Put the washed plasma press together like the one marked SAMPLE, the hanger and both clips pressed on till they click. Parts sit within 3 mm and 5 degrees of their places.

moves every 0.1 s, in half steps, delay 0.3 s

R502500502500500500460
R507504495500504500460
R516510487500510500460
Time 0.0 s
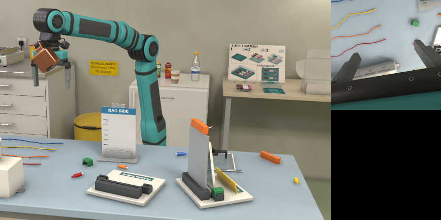C516 R400584616500600500598500480110

R531522469500522500472
R550534447500536500500
R571548424500552500500
R590558404500566500500
R602564390498576500500
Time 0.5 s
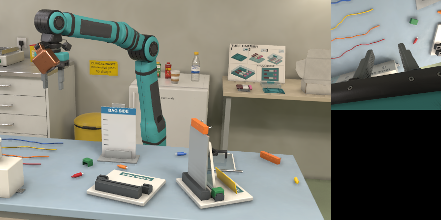C516 R403585613500600500597500474050

R609568385498580500500
R610572381498582500500
R610574381500582500500
R610572381500582500500
R610574381500582500500
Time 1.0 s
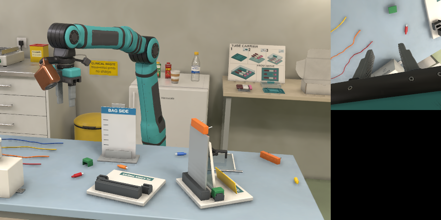C516 R419596595500600500577500436050

R612572381498582500500
R612574381498582500500
R612572381498582498500
R610572381498582498500
R609572383500580498500
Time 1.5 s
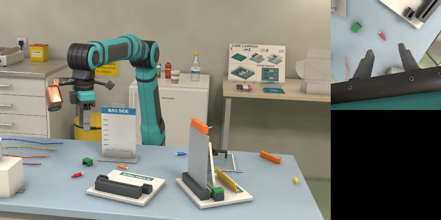C516 R439610572499600500534501406050

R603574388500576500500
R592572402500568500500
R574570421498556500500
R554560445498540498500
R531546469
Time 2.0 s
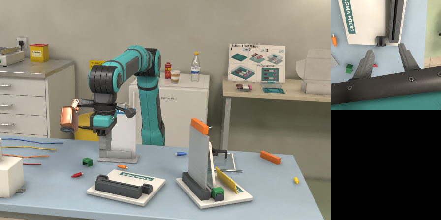C516 R458623550500600500484500401050

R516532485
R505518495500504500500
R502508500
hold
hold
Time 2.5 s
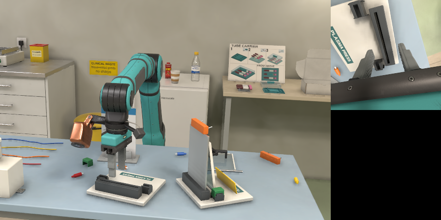C516 R467632541500600500463500407050

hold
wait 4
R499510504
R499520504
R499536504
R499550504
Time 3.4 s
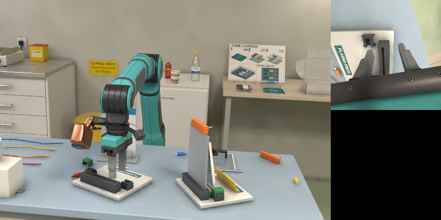C516 R467633540500600500463500407050

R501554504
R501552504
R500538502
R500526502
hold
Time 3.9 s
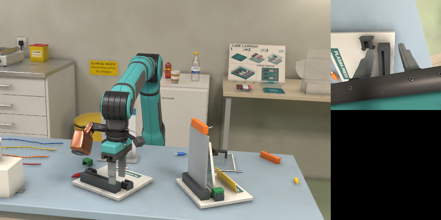C516 R467639541500600500463500407050

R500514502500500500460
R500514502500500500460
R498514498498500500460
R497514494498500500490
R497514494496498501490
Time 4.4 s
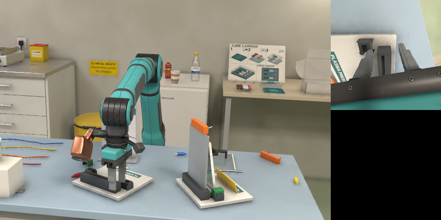C516 R467643541500600501463501407043

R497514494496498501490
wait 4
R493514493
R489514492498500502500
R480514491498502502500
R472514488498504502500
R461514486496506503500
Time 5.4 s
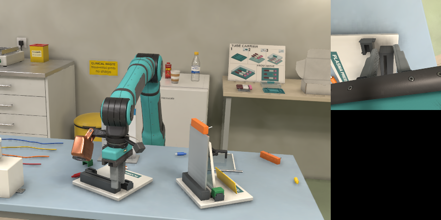C516 R467643542501600501462501408031

R455512485495508505500
R451512484495506505500
R449512486495504507500
R454512489
R460512490495498509500
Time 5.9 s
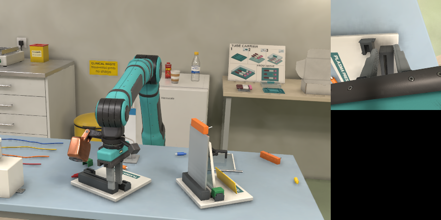C516 R465643541503600502457503410031

hold
hold
R479510497499494506500
hold
hold
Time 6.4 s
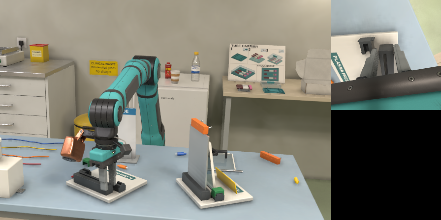C516 R460643539503600500452502412031

hold
R494504501498496502510
R498498502500500498505
R503490504
R503476508
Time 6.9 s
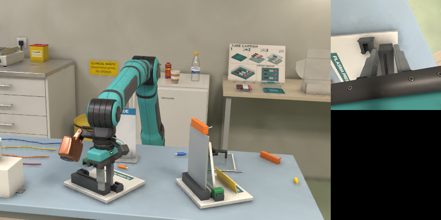C516 R458643539502600500451501413031

R503454520500496500500
R502434538500494500510
R503418566500490500500
R501406597500486502500
R502402625500482502500
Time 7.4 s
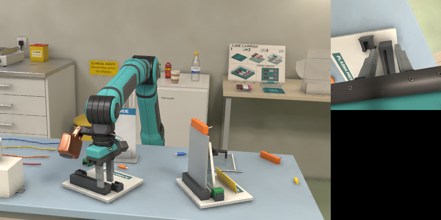C516 R458640540503600501451502413036

R501400646500478502500
R501400656500476502500
R499398658502476502500
R499396658502476502500
R499396658502476500500
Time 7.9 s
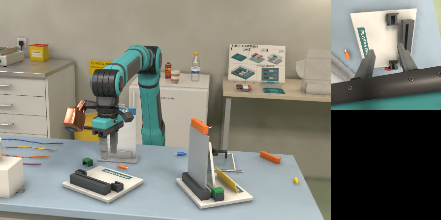C516 R459623559502600501460501408046

R502400662502476500500
R502406664502476500500
R502418666502476502500
R503432659502478502500
R502452639502482502500
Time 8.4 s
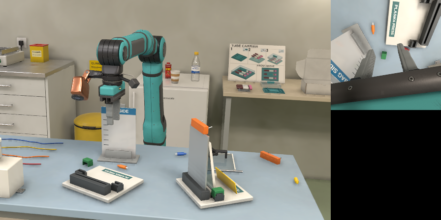C516 R459606585501600501474502404046

R504472613502484500500
R503492579
R502504548
hold
hold
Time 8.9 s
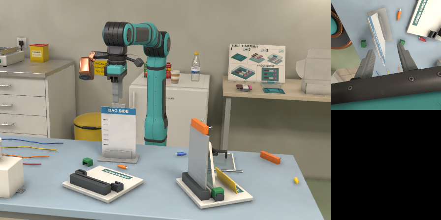C516 R460593614500600503488503401046

hold
hold
R500502502
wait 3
R500512502
R500524502
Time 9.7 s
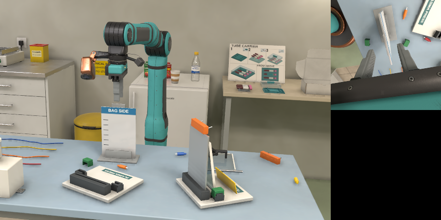C516 R460594618501600503490503401046

R501546504
R501564504
R503574504
R502572502
R502556502
R500538502
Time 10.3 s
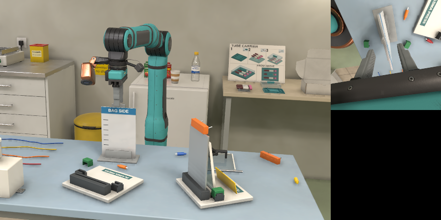C516 R460600618501600503490503401046

hold
hold
R501504504
R501502504500500500460
R501502504500500500460
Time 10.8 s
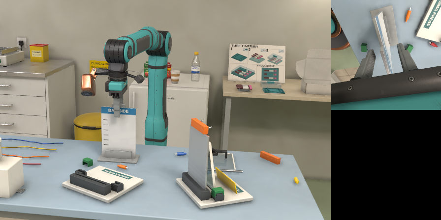C516 R460609618501600503490503401046

R500502502500500500469
hold
hold
hold
hold
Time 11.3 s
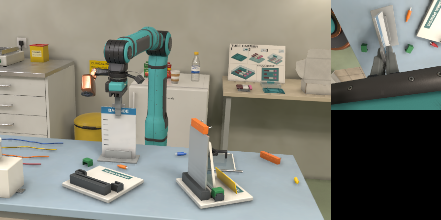C516 R460609618501600503490503401005

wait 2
R500492502
R500480502
R500454500
R500430500
R499400496500496500500
R498386490500492500500
R496386478498478500500
R494402462498460500500
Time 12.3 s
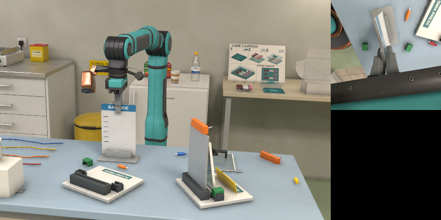C516 R460605618501600503490503401005

R489430443498438498500
R486458427498418498500
R482480414498404498500
R481492408498396498500
R480498404498392498500
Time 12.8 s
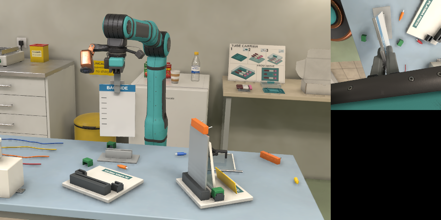C516 R459585614500600503506503400005

R482502402498390498500
R482502402498390498500
R482502402498390498500
R480502402498390498500
R480502402498388498500
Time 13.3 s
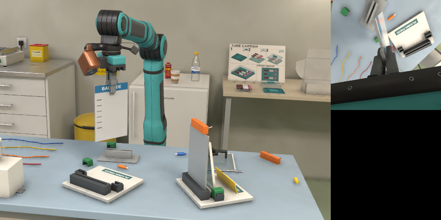C516 R456583598500600502560502420005

R480502402498388498500
R480502402498388500500
R480502402498390500500
R482502402500390500500
R482502404500392500500
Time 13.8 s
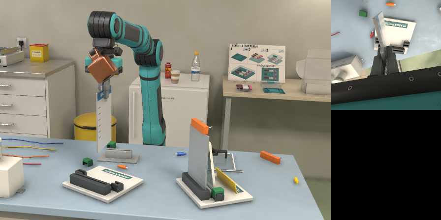C516 R452584578500600501599500485005

R483506408500396500500
R485510419498408502500
R487514435498424502500
R491514457498448502500
R494514475500468500500
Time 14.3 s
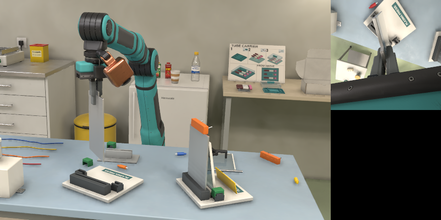C516 R448584559499600500585501553005

R496510488
hold
hold
hold
hold
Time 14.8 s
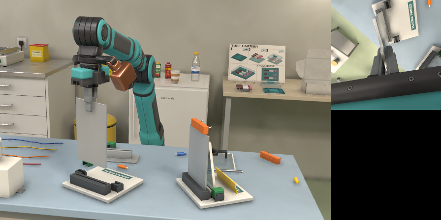C516 R446587551499600499562502579005

R500510502500498500500
R500522502500494500500
R498542500500492500500
R496554501500490500500
R496554501498492500500
R496544501500492500500
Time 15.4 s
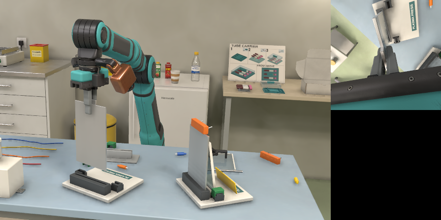C516 R446589550499600499559501581005

hold
hold
R500504502
hold
hold
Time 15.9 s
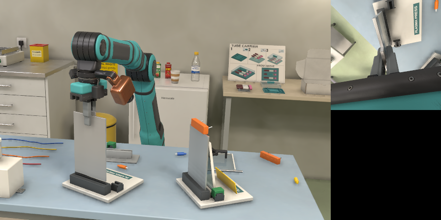C516 R445597550499600499555501583005

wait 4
R502500502
R502502502
R502508502
R500512502
R500514502
R500514502
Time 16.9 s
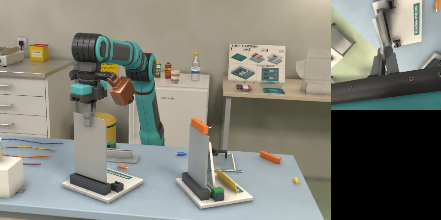C516 R445598550499600499555501584005

R500514500
R500514500
R500514500
R500516500
R498514500498500500500
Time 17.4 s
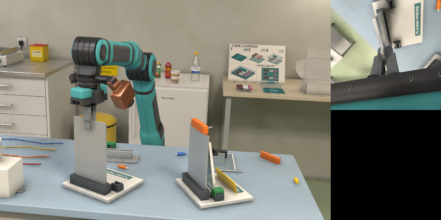C516 R445601550499600499555501584005

R498514500
R498514500
R500516500
R500516500
R500512500
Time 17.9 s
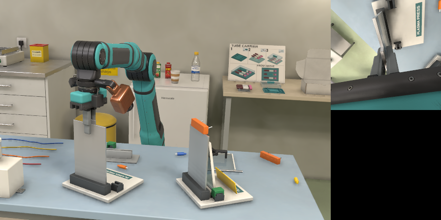C516 R445604549500600499555501583005

hold
hold
hold
hold
R500500502498500500521
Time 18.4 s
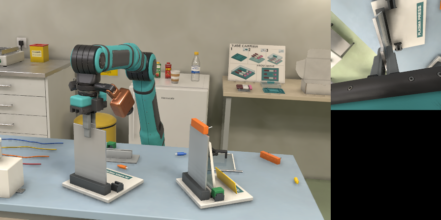C516 R445607549500600500555501583005

hold
hold
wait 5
R500498502
R500488502
R500472502
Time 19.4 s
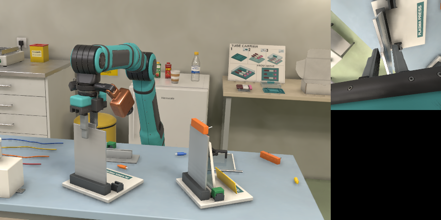C516 R445606549500600499555501583026

R503446504498498502500
R511424508494494503500
R526406520488484504500
R544406535483472507540
R569428554479458509540
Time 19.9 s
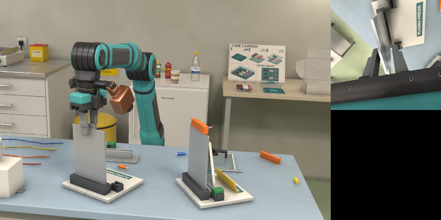C516 R445603549500600499555501583026

R592462570479448509540
R613502585484438511540
R627534595485434510530
R634554602488430512500
R639564605490430512500
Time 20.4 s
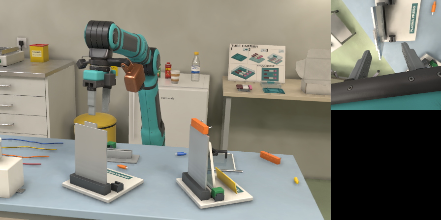C516 R453589555496599489539512591070

R639568607492428513500
R641570607492428513500
R641570607492428515500
R641568607492430515500
R639568607493430517500
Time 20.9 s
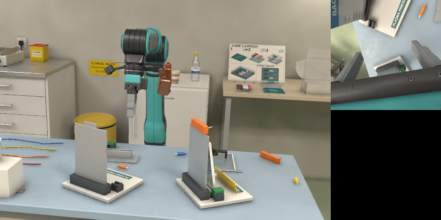C516 R478597573496598479495521598100

R639568607491430518500
R639568607491430520500
R639568607489430520500
R639566607489430522500
R641566607490430524500
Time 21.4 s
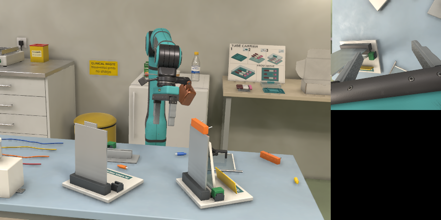C516 R504610591496596472451522584100

R641564607488430526500
R639564605488432528500
R636564602486434529500
R624562591488438526500
R605560574490448524500
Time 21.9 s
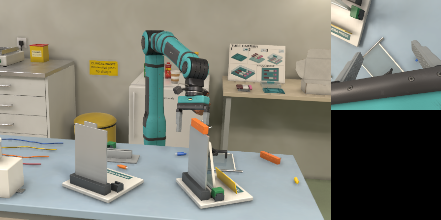C516 R527621609496593464419518556100

R581554552493460519500
R553544530496474513500
R531534513
hold
hold
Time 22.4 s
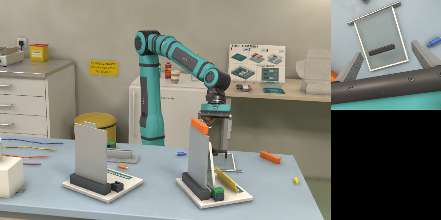C516 R552633626495589455401503516100

hold
hold
R500510498
R497518492500498500500
R495536485
R495548479
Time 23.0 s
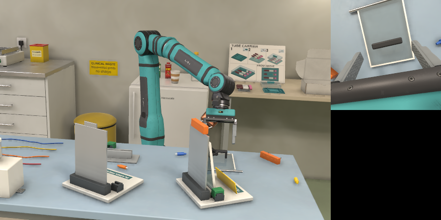C516 R556637628495589454401500510100

R496554474
R496550476
R497540482
R496526490
hold
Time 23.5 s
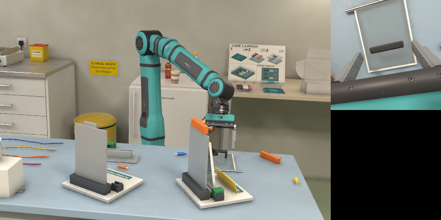C516 R555643625496589454400500509100

R500506498
hold
R500502500500498500463
hold
hold
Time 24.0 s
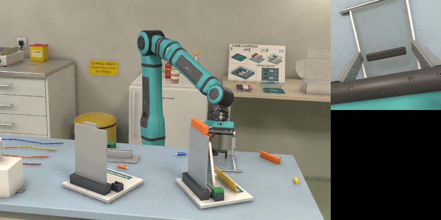C516 R555648622496589454400500509100

hold
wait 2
R500492502
R498482500500502498500
R491466497497508496500
R482452491495518493500
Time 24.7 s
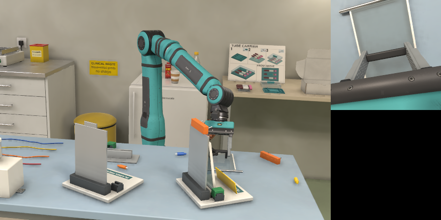C516 R555648622496589454400500509072

R465440481492534485500
R445436470486552476500
R424440458482570466500
R409448448477584459500
R397454442474592454500
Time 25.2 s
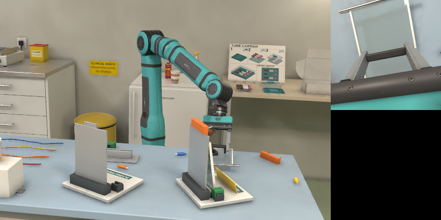C516 R552641620495588453402504519072

R393456440472596450500
R391456439471596446500
R390456437469596446500
R386454435469594444500
R384454434467594445500
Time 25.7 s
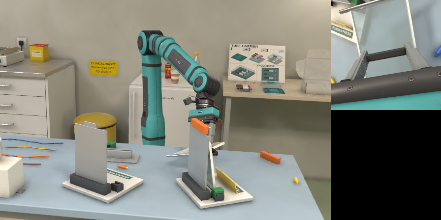C516 R535632611490583445430534563072

R382454432466594443500
R379454428464594443500
R377454427464594443500
R375454427462592443500
R375454429460590442500
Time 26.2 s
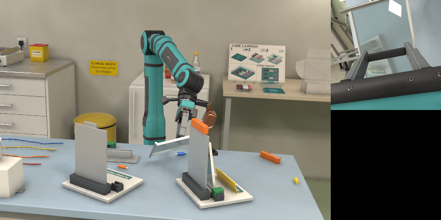C516 R514624598482576437494563578072

R377454431458588440500
R380458432456586438500
R384464436454584439500
R389470441451584437500
R394478446451582435500
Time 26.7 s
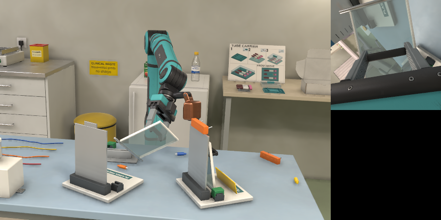C516 R491615585472569434558567546072

R398482448451580435500
R401484449449576433500
R405488449451572437500
R409492450452566441500
R416500447460554452500
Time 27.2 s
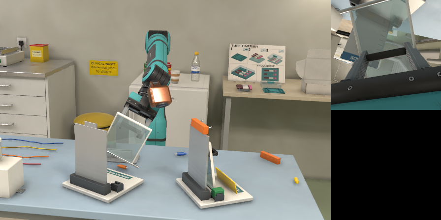C516 R471610574463562431591540488072

R427512447468542463500
R441518447480526477500
R454524453488516488500
R468522463
R479518473
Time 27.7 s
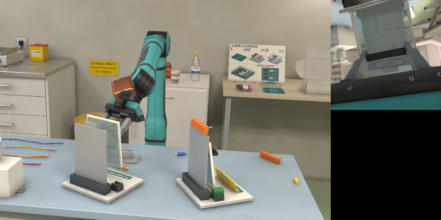C516 R455610564458557430586500448072

R489508484
R495504493
hold
hold
hold
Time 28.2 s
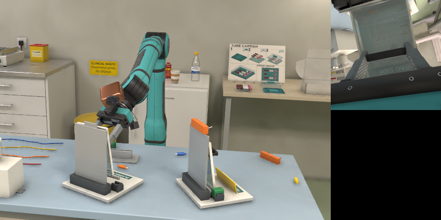C516 R450614558456556430583495444072

R500500502
R500504502
R500506502
R500510502
R500510502
R499510504
R497510505
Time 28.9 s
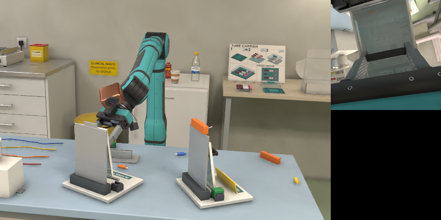C516 R449614557456556430583496444072

R497510505
R500512502
R502512502503500504500
R506512499503500506500
R508512499503500508500
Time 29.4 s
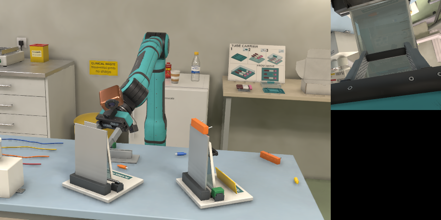C516 R449616558456556430583495444072

R506510497505500505500
R501506494508500501500
R497502492510502496500
R495500493509500494500
hold
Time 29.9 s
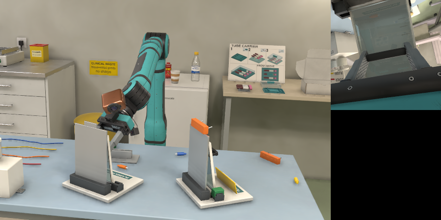C516 R450619557455557431583499445072

R498500498
hold
hold
hold
R500500500500500498518
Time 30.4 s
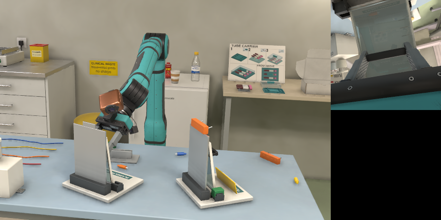C516 R449619556456561434583500445072

hold
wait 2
R503498506
R506492511
R510484523502500500500
R514474538503500495500
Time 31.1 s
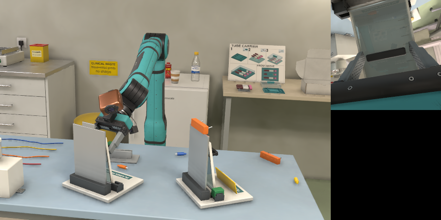C516 R449619555456562434583500444090

R509470555512502488500
R493472572524502476500
R469482582538504461462
R444494590556504446500
R424504595569506438500
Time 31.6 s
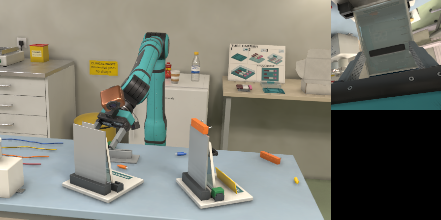C516 R451616560457563435583499444090

R413508599581504434500
R411520600586502433500
R418536596591500435500
R433562588591500437500
R452588577590498441500
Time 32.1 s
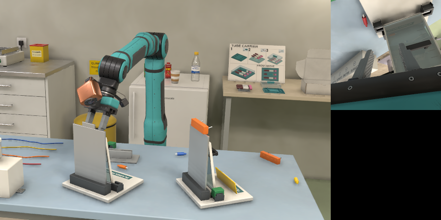C516 R443614574475587458580494440052

R470606564582496446500
R486608553572496456500
R497594541555496467500
R501570530537498478500
R504546522
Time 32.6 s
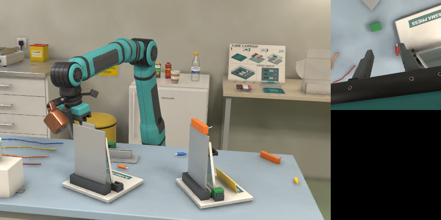C516 R430623590514598511578496437052

hold
hold
R503506504
hold
hold
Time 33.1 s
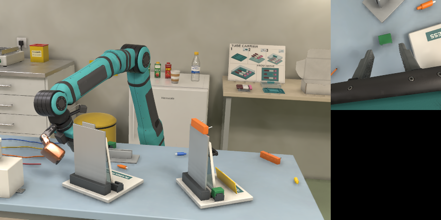C516 R429639597532586539578499438052

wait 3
R502500500
hold
hold
R505508505
R508516509
R513530516
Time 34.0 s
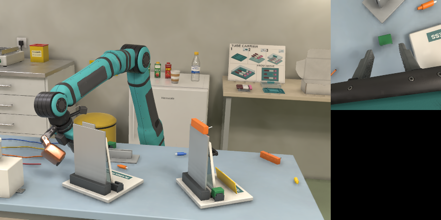C516 R429639597532586540578499438052

R516542522
R518548523
R518546521
R513534516
R510522511
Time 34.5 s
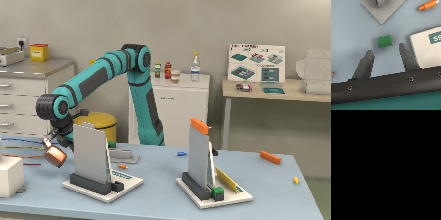C516 R431642598532586540578500438052

hold
hold
hold
R500502502500500500470
hold
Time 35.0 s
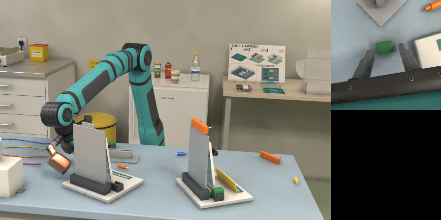C516 R433649601532586540578500438052

hold
hold
hold
hold
R500492502
R502482500500502500500
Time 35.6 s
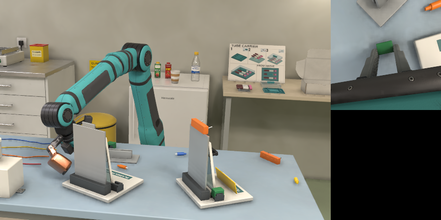C516 R433649601532586540578500438031

R501470492496512503500
R501460484495526507500
R499456468491548509500
R499456454490568512500
R498462438487588508500
R496466428486602504500
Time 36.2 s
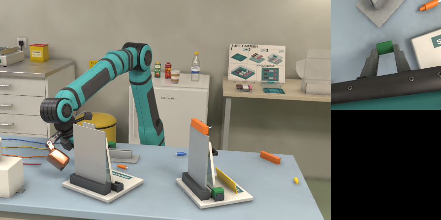C516 R433645600533587537574500433031

R497470421488612498500
R495472420490616489500
R495470420493616481500
R495472420496612472500
R498478423497602468500
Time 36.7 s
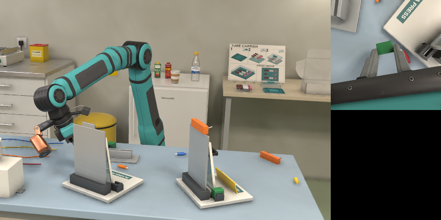C516 R432638589542590512532497405031

R501488431499588468500
R505504442499568472500
R507516456498548478500
R509524470
R509524482
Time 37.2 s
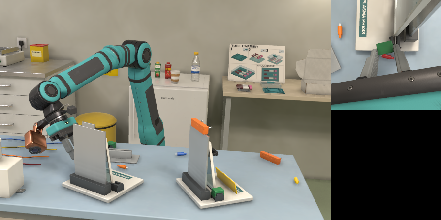C516 R431634573551582474459496409031

R507518491
R504510497500502500500
hold
hold
R502500502
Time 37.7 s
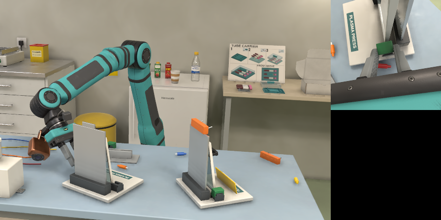C516 R432637568552578465445500417031

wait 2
R502504500
R502510500
R502514500
R502516500
R502514500
R502512502
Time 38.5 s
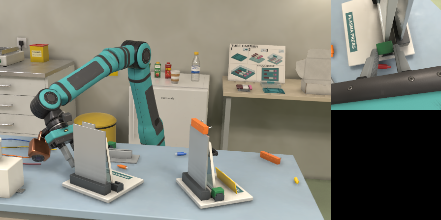C516 R433638568552578465445500417031

R500510502
R499506504
R499504504503500506500
R500504502508500511500
R504504499511500518500
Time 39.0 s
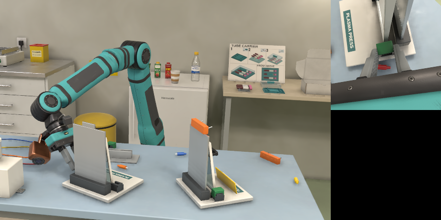C516 R433640568552578465444500417031

R506504499513500520500
R506508499511500516500
R504510499
R502514500
R502516500
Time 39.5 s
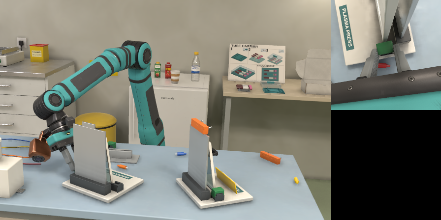C516 R433641568547583469444500417031

R502518502
R502524502
R502528502
R502532500
R502536500
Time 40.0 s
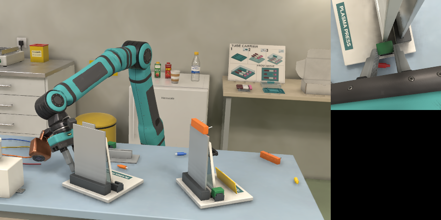C516 R433642568544585470444500417031

R504542499
R500502500500500500500
R502502500502500502500
hold
hold
hold
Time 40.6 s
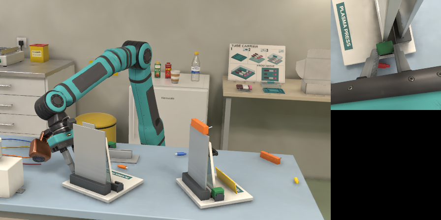C516 R433642568544584470444499417031

hold
R502500502502500502500
R502498502
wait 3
R502496502502500500512
hold
hold
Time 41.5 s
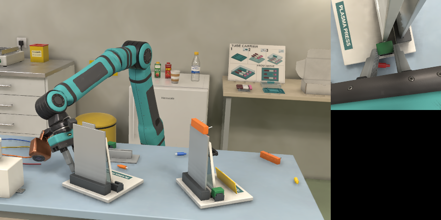C516 R433642568543585471445499417031

R502500500500500500500
R500496502
R498488502
R496474513498496502500
R496462525499490506500
R500456551498476512500
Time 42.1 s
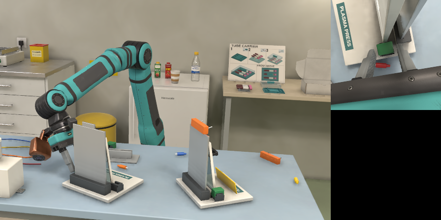C516 R433642568543586471445500417043

R506460576495458521500
R515470605494438527509
R523484628493420534500
R530494645496408535500
R533500655497400533500
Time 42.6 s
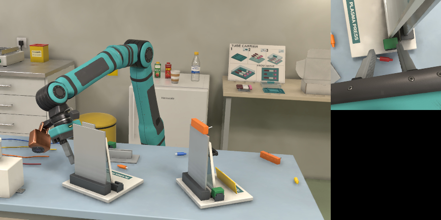C516 R432636571542587473450497413043

R535504656499396531500
R536504658502394526500
R536504658504394522500
R534502659507392517500
R533504657510394513500
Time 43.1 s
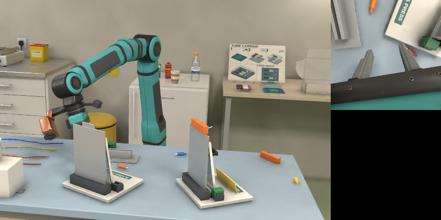C516 R438634598532594492508489401052

R533506653513396508500
R531512639515408504500
R525516618514424500500
R520522588510444498500
R514524559508464499500
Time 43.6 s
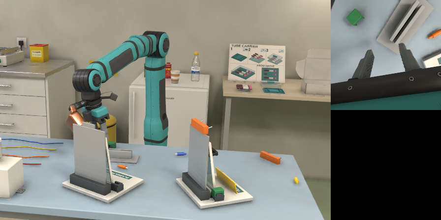C516 R444634627519597513570496429052

R510520535
hold
hold
hold
hold
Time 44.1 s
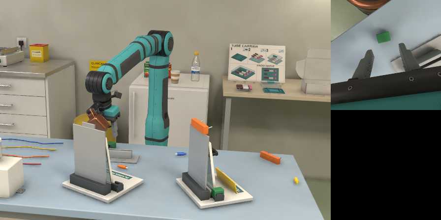C516 R448638643511596525591500459052

R501510504
R501518506
R502536510
R504548514500498500500
R505554515
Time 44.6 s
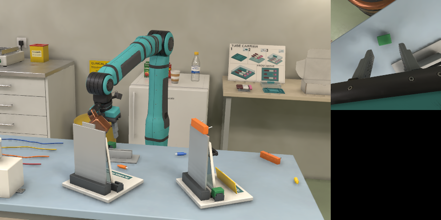C516 R448639644511596526592500460052

R505552515
R504540512
R504526510
R503514506498500500500
hold
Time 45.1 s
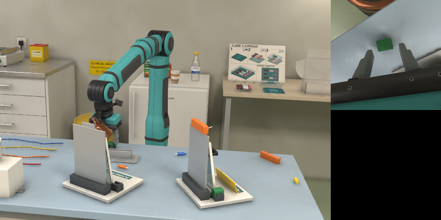C516 R449647646511596526592500461052

hold
R500502502500500500470
hold
hold
hold
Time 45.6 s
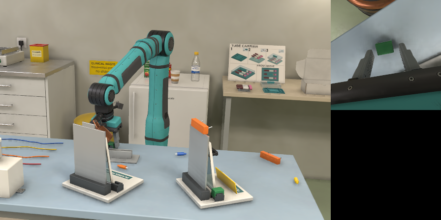C516 R449650647511596525592500461052

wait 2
R500494500
R502482498
R504462489498494500500
R510442474498488500500
R516422449496474503500
R524408425496464503500
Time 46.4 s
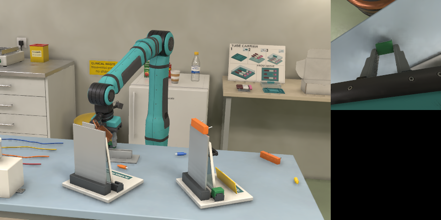C516 R449649647511596526592500461031

R533398402497452505500
R538398386497444505500
R547410375499436504500
R554432370501428504500
R561464366503420506500
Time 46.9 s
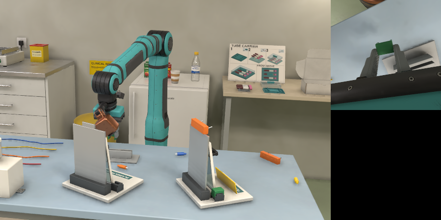C516 R452635637506597525597501476031

R567494362505414505500
R564516356507416507500
R559528349509422507500
R545530341509432507500
R532528333511442504500
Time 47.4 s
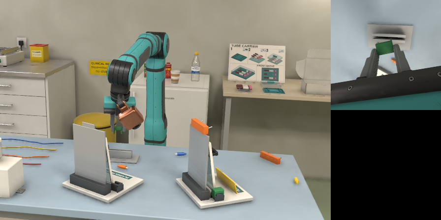C516 R461623613491596525598504521031

R519526329511450504500
R512522326511456504500
R510522326509460505500
R509520328509460505500
R505526345509464505500
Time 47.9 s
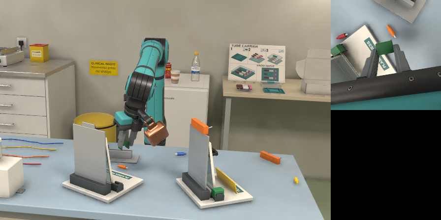C516 R469627583476594524579504561031

R499532366509468503500
R492538402507478503500
R488540437504484501500
R489536467
R490528487
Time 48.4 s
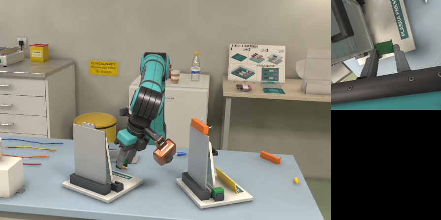C516 R470632553468592523561501579031

R491518497
hold
hold
hold
hold
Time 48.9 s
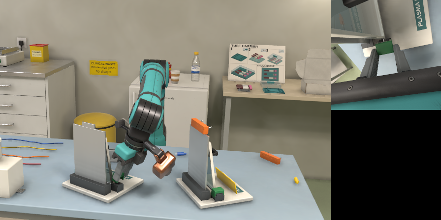C516 R468638544466591523556500583031

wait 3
R498500502
hold
hold
R498502502
R499508504
R497512505500500502500
R497516505
R498514502
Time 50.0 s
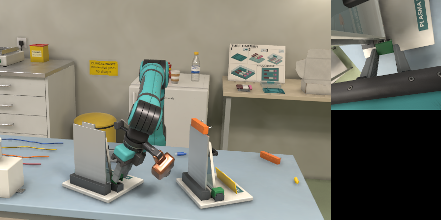C516 R468638544466591523556500583031

R498514502
R500510502
R502508502
R504504499497500496500
R502504500494500491500
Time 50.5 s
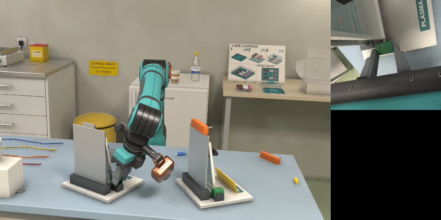C516 R468641545465591523556500583031

R498502502492500485500
R497502505487500480500
R497504505487500480500
R497506505
R499512504
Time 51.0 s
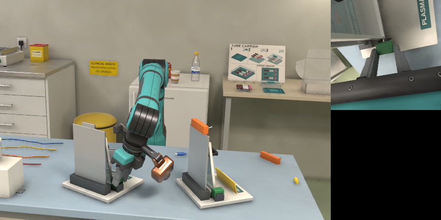C516 R468642544468592521556500583031

R498516502
R498518502
R498520502
R498524502
R498530502
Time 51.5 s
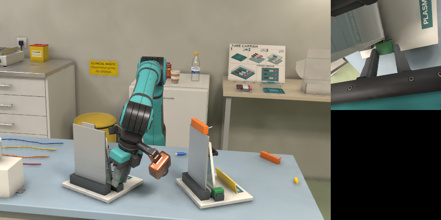C516 R468643545476596516555500583031

R498534502
R498540502
R498544502
R500502502500500500500
hold
R498500502
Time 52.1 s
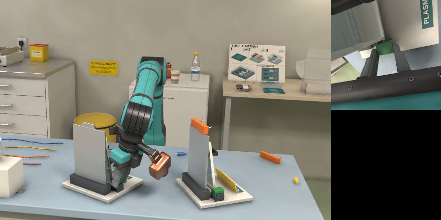C516 R468643545476596516555500583031

hold
hold
hold
R498500502500500500500
hold
R498496502
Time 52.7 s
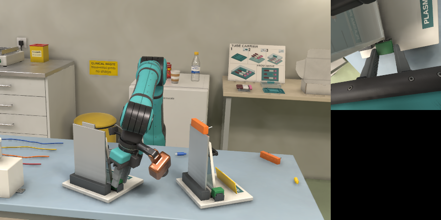C516 R468643545476596515555500583031

hold
hold
R500500502
hold
R500500502500500500500
hold
R498500502500500500512
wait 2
R502492502
R504480501
R512456502500504500500
R523434506498508500500
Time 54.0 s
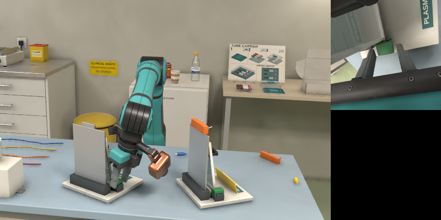C516 R467643545477596515555500583043

R541408518496516499500
R559388529491524497500
R576374544489532496500
R588364557487538494500
R594364566487542492500
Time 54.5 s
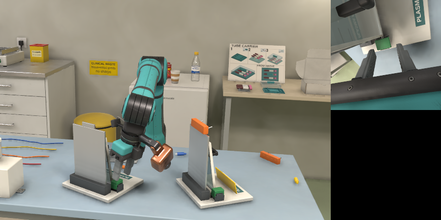C516 R470635545477596516558501581043

R598364569487544492500
R605384572487542492500
R611408573489536494500
R622448580491526493500
R631484582493516495500
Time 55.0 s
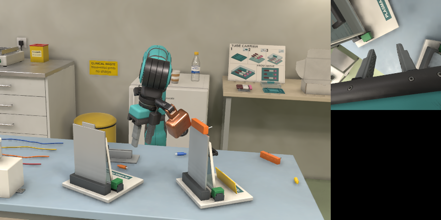C516 R486611554484598512575504566043

R640518587
R644540588497502496500
R648552590497500496500
R650558589497498496500
R650560589497498496500
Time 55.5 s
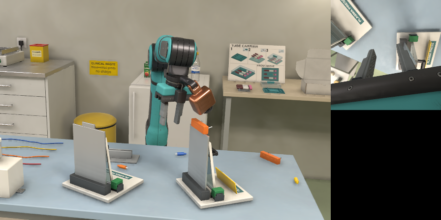C516 R508600568489599509585505552043

R650560589497498496500
R650560589497498494500
R650560591497498494500
R650558591497498494500
R650556591497498494500
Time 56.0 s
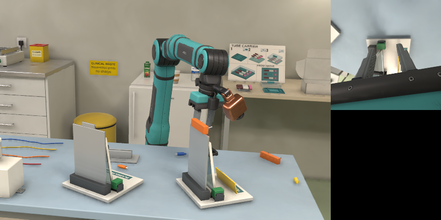C516 R536611584490599507585505552043

R651554593497498492500
R651554593495498493500
R651552595494498491500
R651550595494498491500
R649552593496498490500
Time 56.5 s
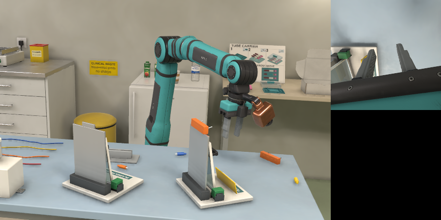C516 R564621600492600505585504553043

R642554588496498490500
R624554577497498492500
R602552565497498492500
R570546545
R543538528
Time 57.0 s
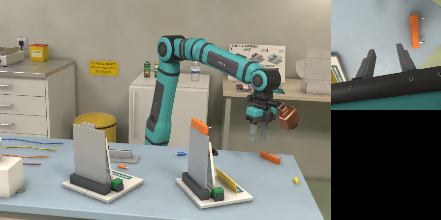C516 R592631616497600502584502554043

R521526515
hold
R503506504
hold
hold
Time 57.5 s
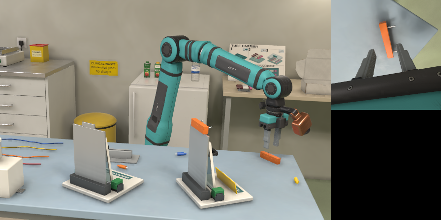C516 R606639625500600500584500555043

R498508502
R498518502
R499536504
R496550503
R497554505
R496552503
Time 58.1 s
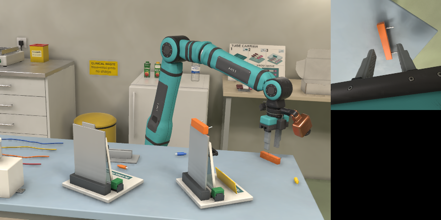C516 R607641625500600500584500555043

R498538502
R498526502
hold
hold
R498502502
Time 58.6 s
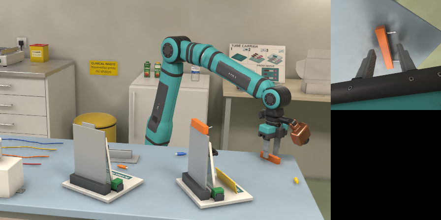C516 R606649625500600500584500555043

R498500502500500500465
hold
R498500502
hold
hold
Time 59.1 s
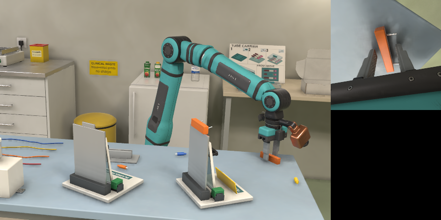C516 R606651625500600500584500555028

hold
R498492502
R494482501
R481464493
R461450484498498500500
R430440467500496500500
R399434453500492500500
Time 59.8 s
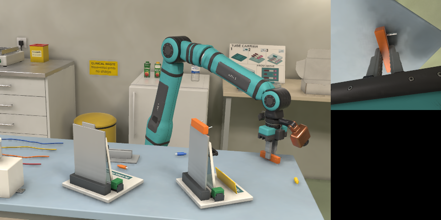C516 R606650625500600500584500555015

R371434440500490500500
R351436431500490500500
R340438427500490500500
R334440424500488500500
R332440424500488500500
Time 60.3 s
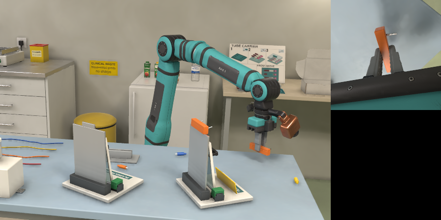C516 R591639618500600501581499558015

R331440422498488502500
R331440422498488502500
R332440424498486502500
R330440424500486502500
R330440424500484500500
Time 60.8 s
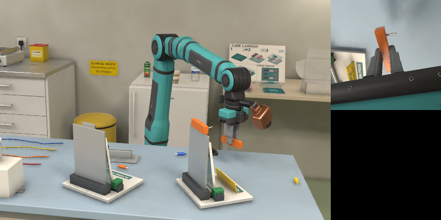C516 R561628604501600501577499564015

R330440424500484500500
R330440424500484500500
R330440424500484502500
R330440424500484502500
R332440424500486502500
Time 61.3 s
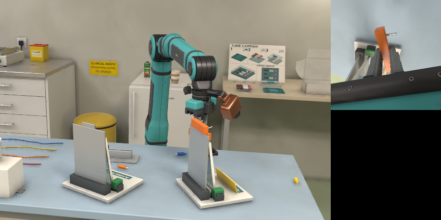C516 R530616590501600501571498571015

R331442422500488502500
R331440422500488502500
R333442420500490502500
R333442420500490502500
R335442419500492502500
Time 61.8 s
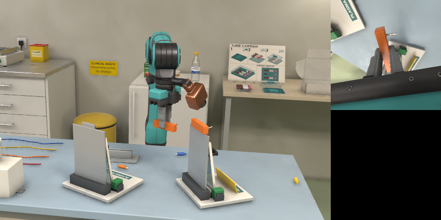C516 R499605575501600501564498577015

R335442417500492502500
R337444419500492500500
R346454424500492500500
R362468433
R392488449500494502500
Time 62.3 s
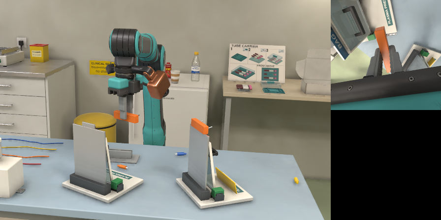C516 R469594561501600502559498581015

R423506462
R454518477
R478520489
R491518497
hold
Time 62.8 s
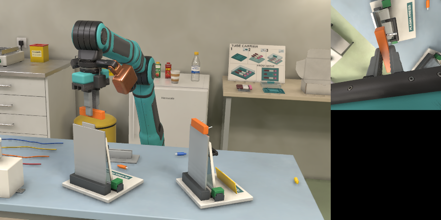C516 R446589549501600502556498583015

hold
hold
hold
hold
hold
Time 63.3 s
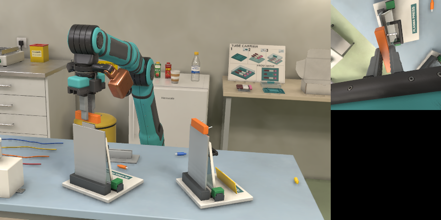C516 R444592549501600502556498583015

R502500502
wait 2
R502502502
R502506502
R504510501
R504512501
R502514502
R502516502
R500518502
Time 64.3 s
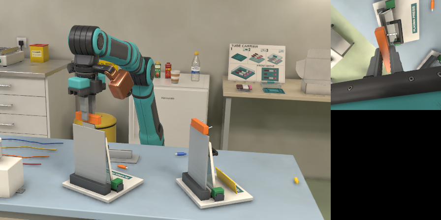C516 R445593548501600502556498583015

R501518504
R501516504
R501516504
R500516502
R500516502
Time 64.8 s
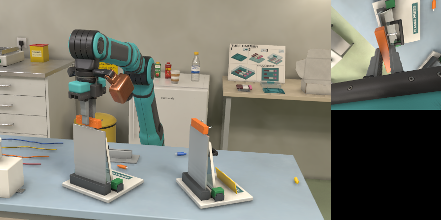C516 R445596548501600502556498583015

R500520502
R500526502
R500530500
R500534500
R500538500
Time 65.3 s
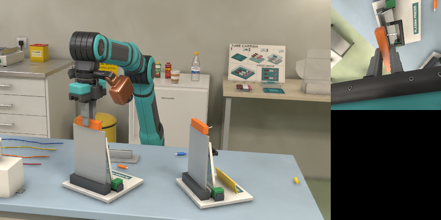C516 R445597549500600501556499583015

R500544500
R500502500500500500500
hold
hold
R500502502500500500500
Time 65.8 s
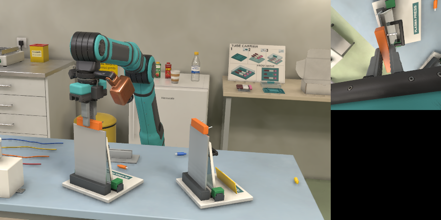C516 R445597549500600501556499583015

hold
hold
R501498504496500503500
R503494506494500503500
R503494506493500505500
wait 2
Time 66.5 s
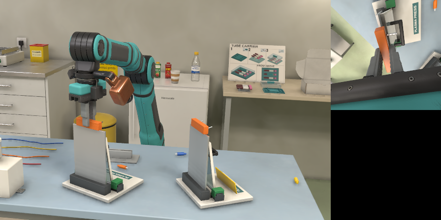C516 R445597548500600501556499583015

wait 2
R498496500
hold
R498500498
R498502500
R500504500
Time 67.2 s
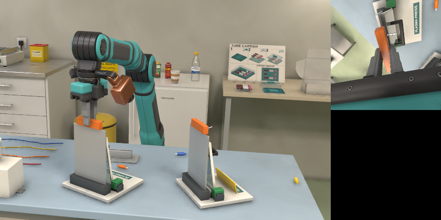C516 R445597549499600499556501583015

hold
hold
R500500500
hold
hold
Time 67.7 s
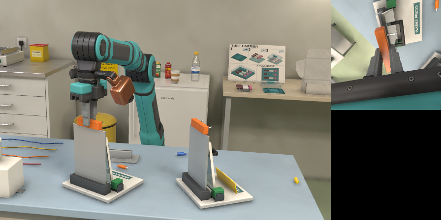C516 R445597549499600499556501583015

R500500500498500500517
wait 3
R500496502
R500488502
R501474508498500500540
R503458516500500500540
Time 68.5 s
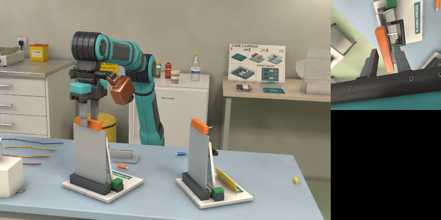C516 R445597549499600499556501583032

R507442533500500500540
R513430555500500500540
R517426570500500500536
R519428582
R518442576
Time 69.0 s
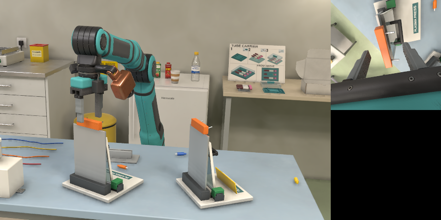C516 R445592550499600499556502583074

R514458563
R511474545
R506486527
hold
hold
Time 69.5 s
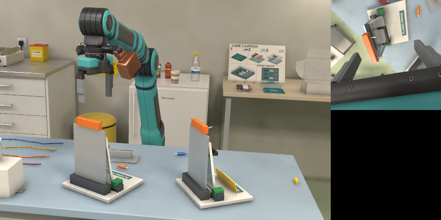C516 R448580562499600498556502583110

hold
hold
hold
hold
hold
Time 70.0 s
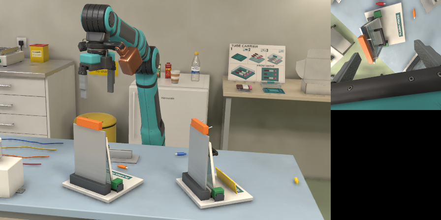C516 R449578566499600499556502583110

hold
hold
hold
hold
hold
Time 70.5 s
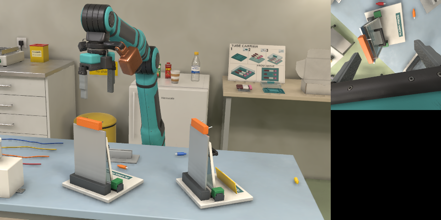C516 R449578566499600499556502583110

done
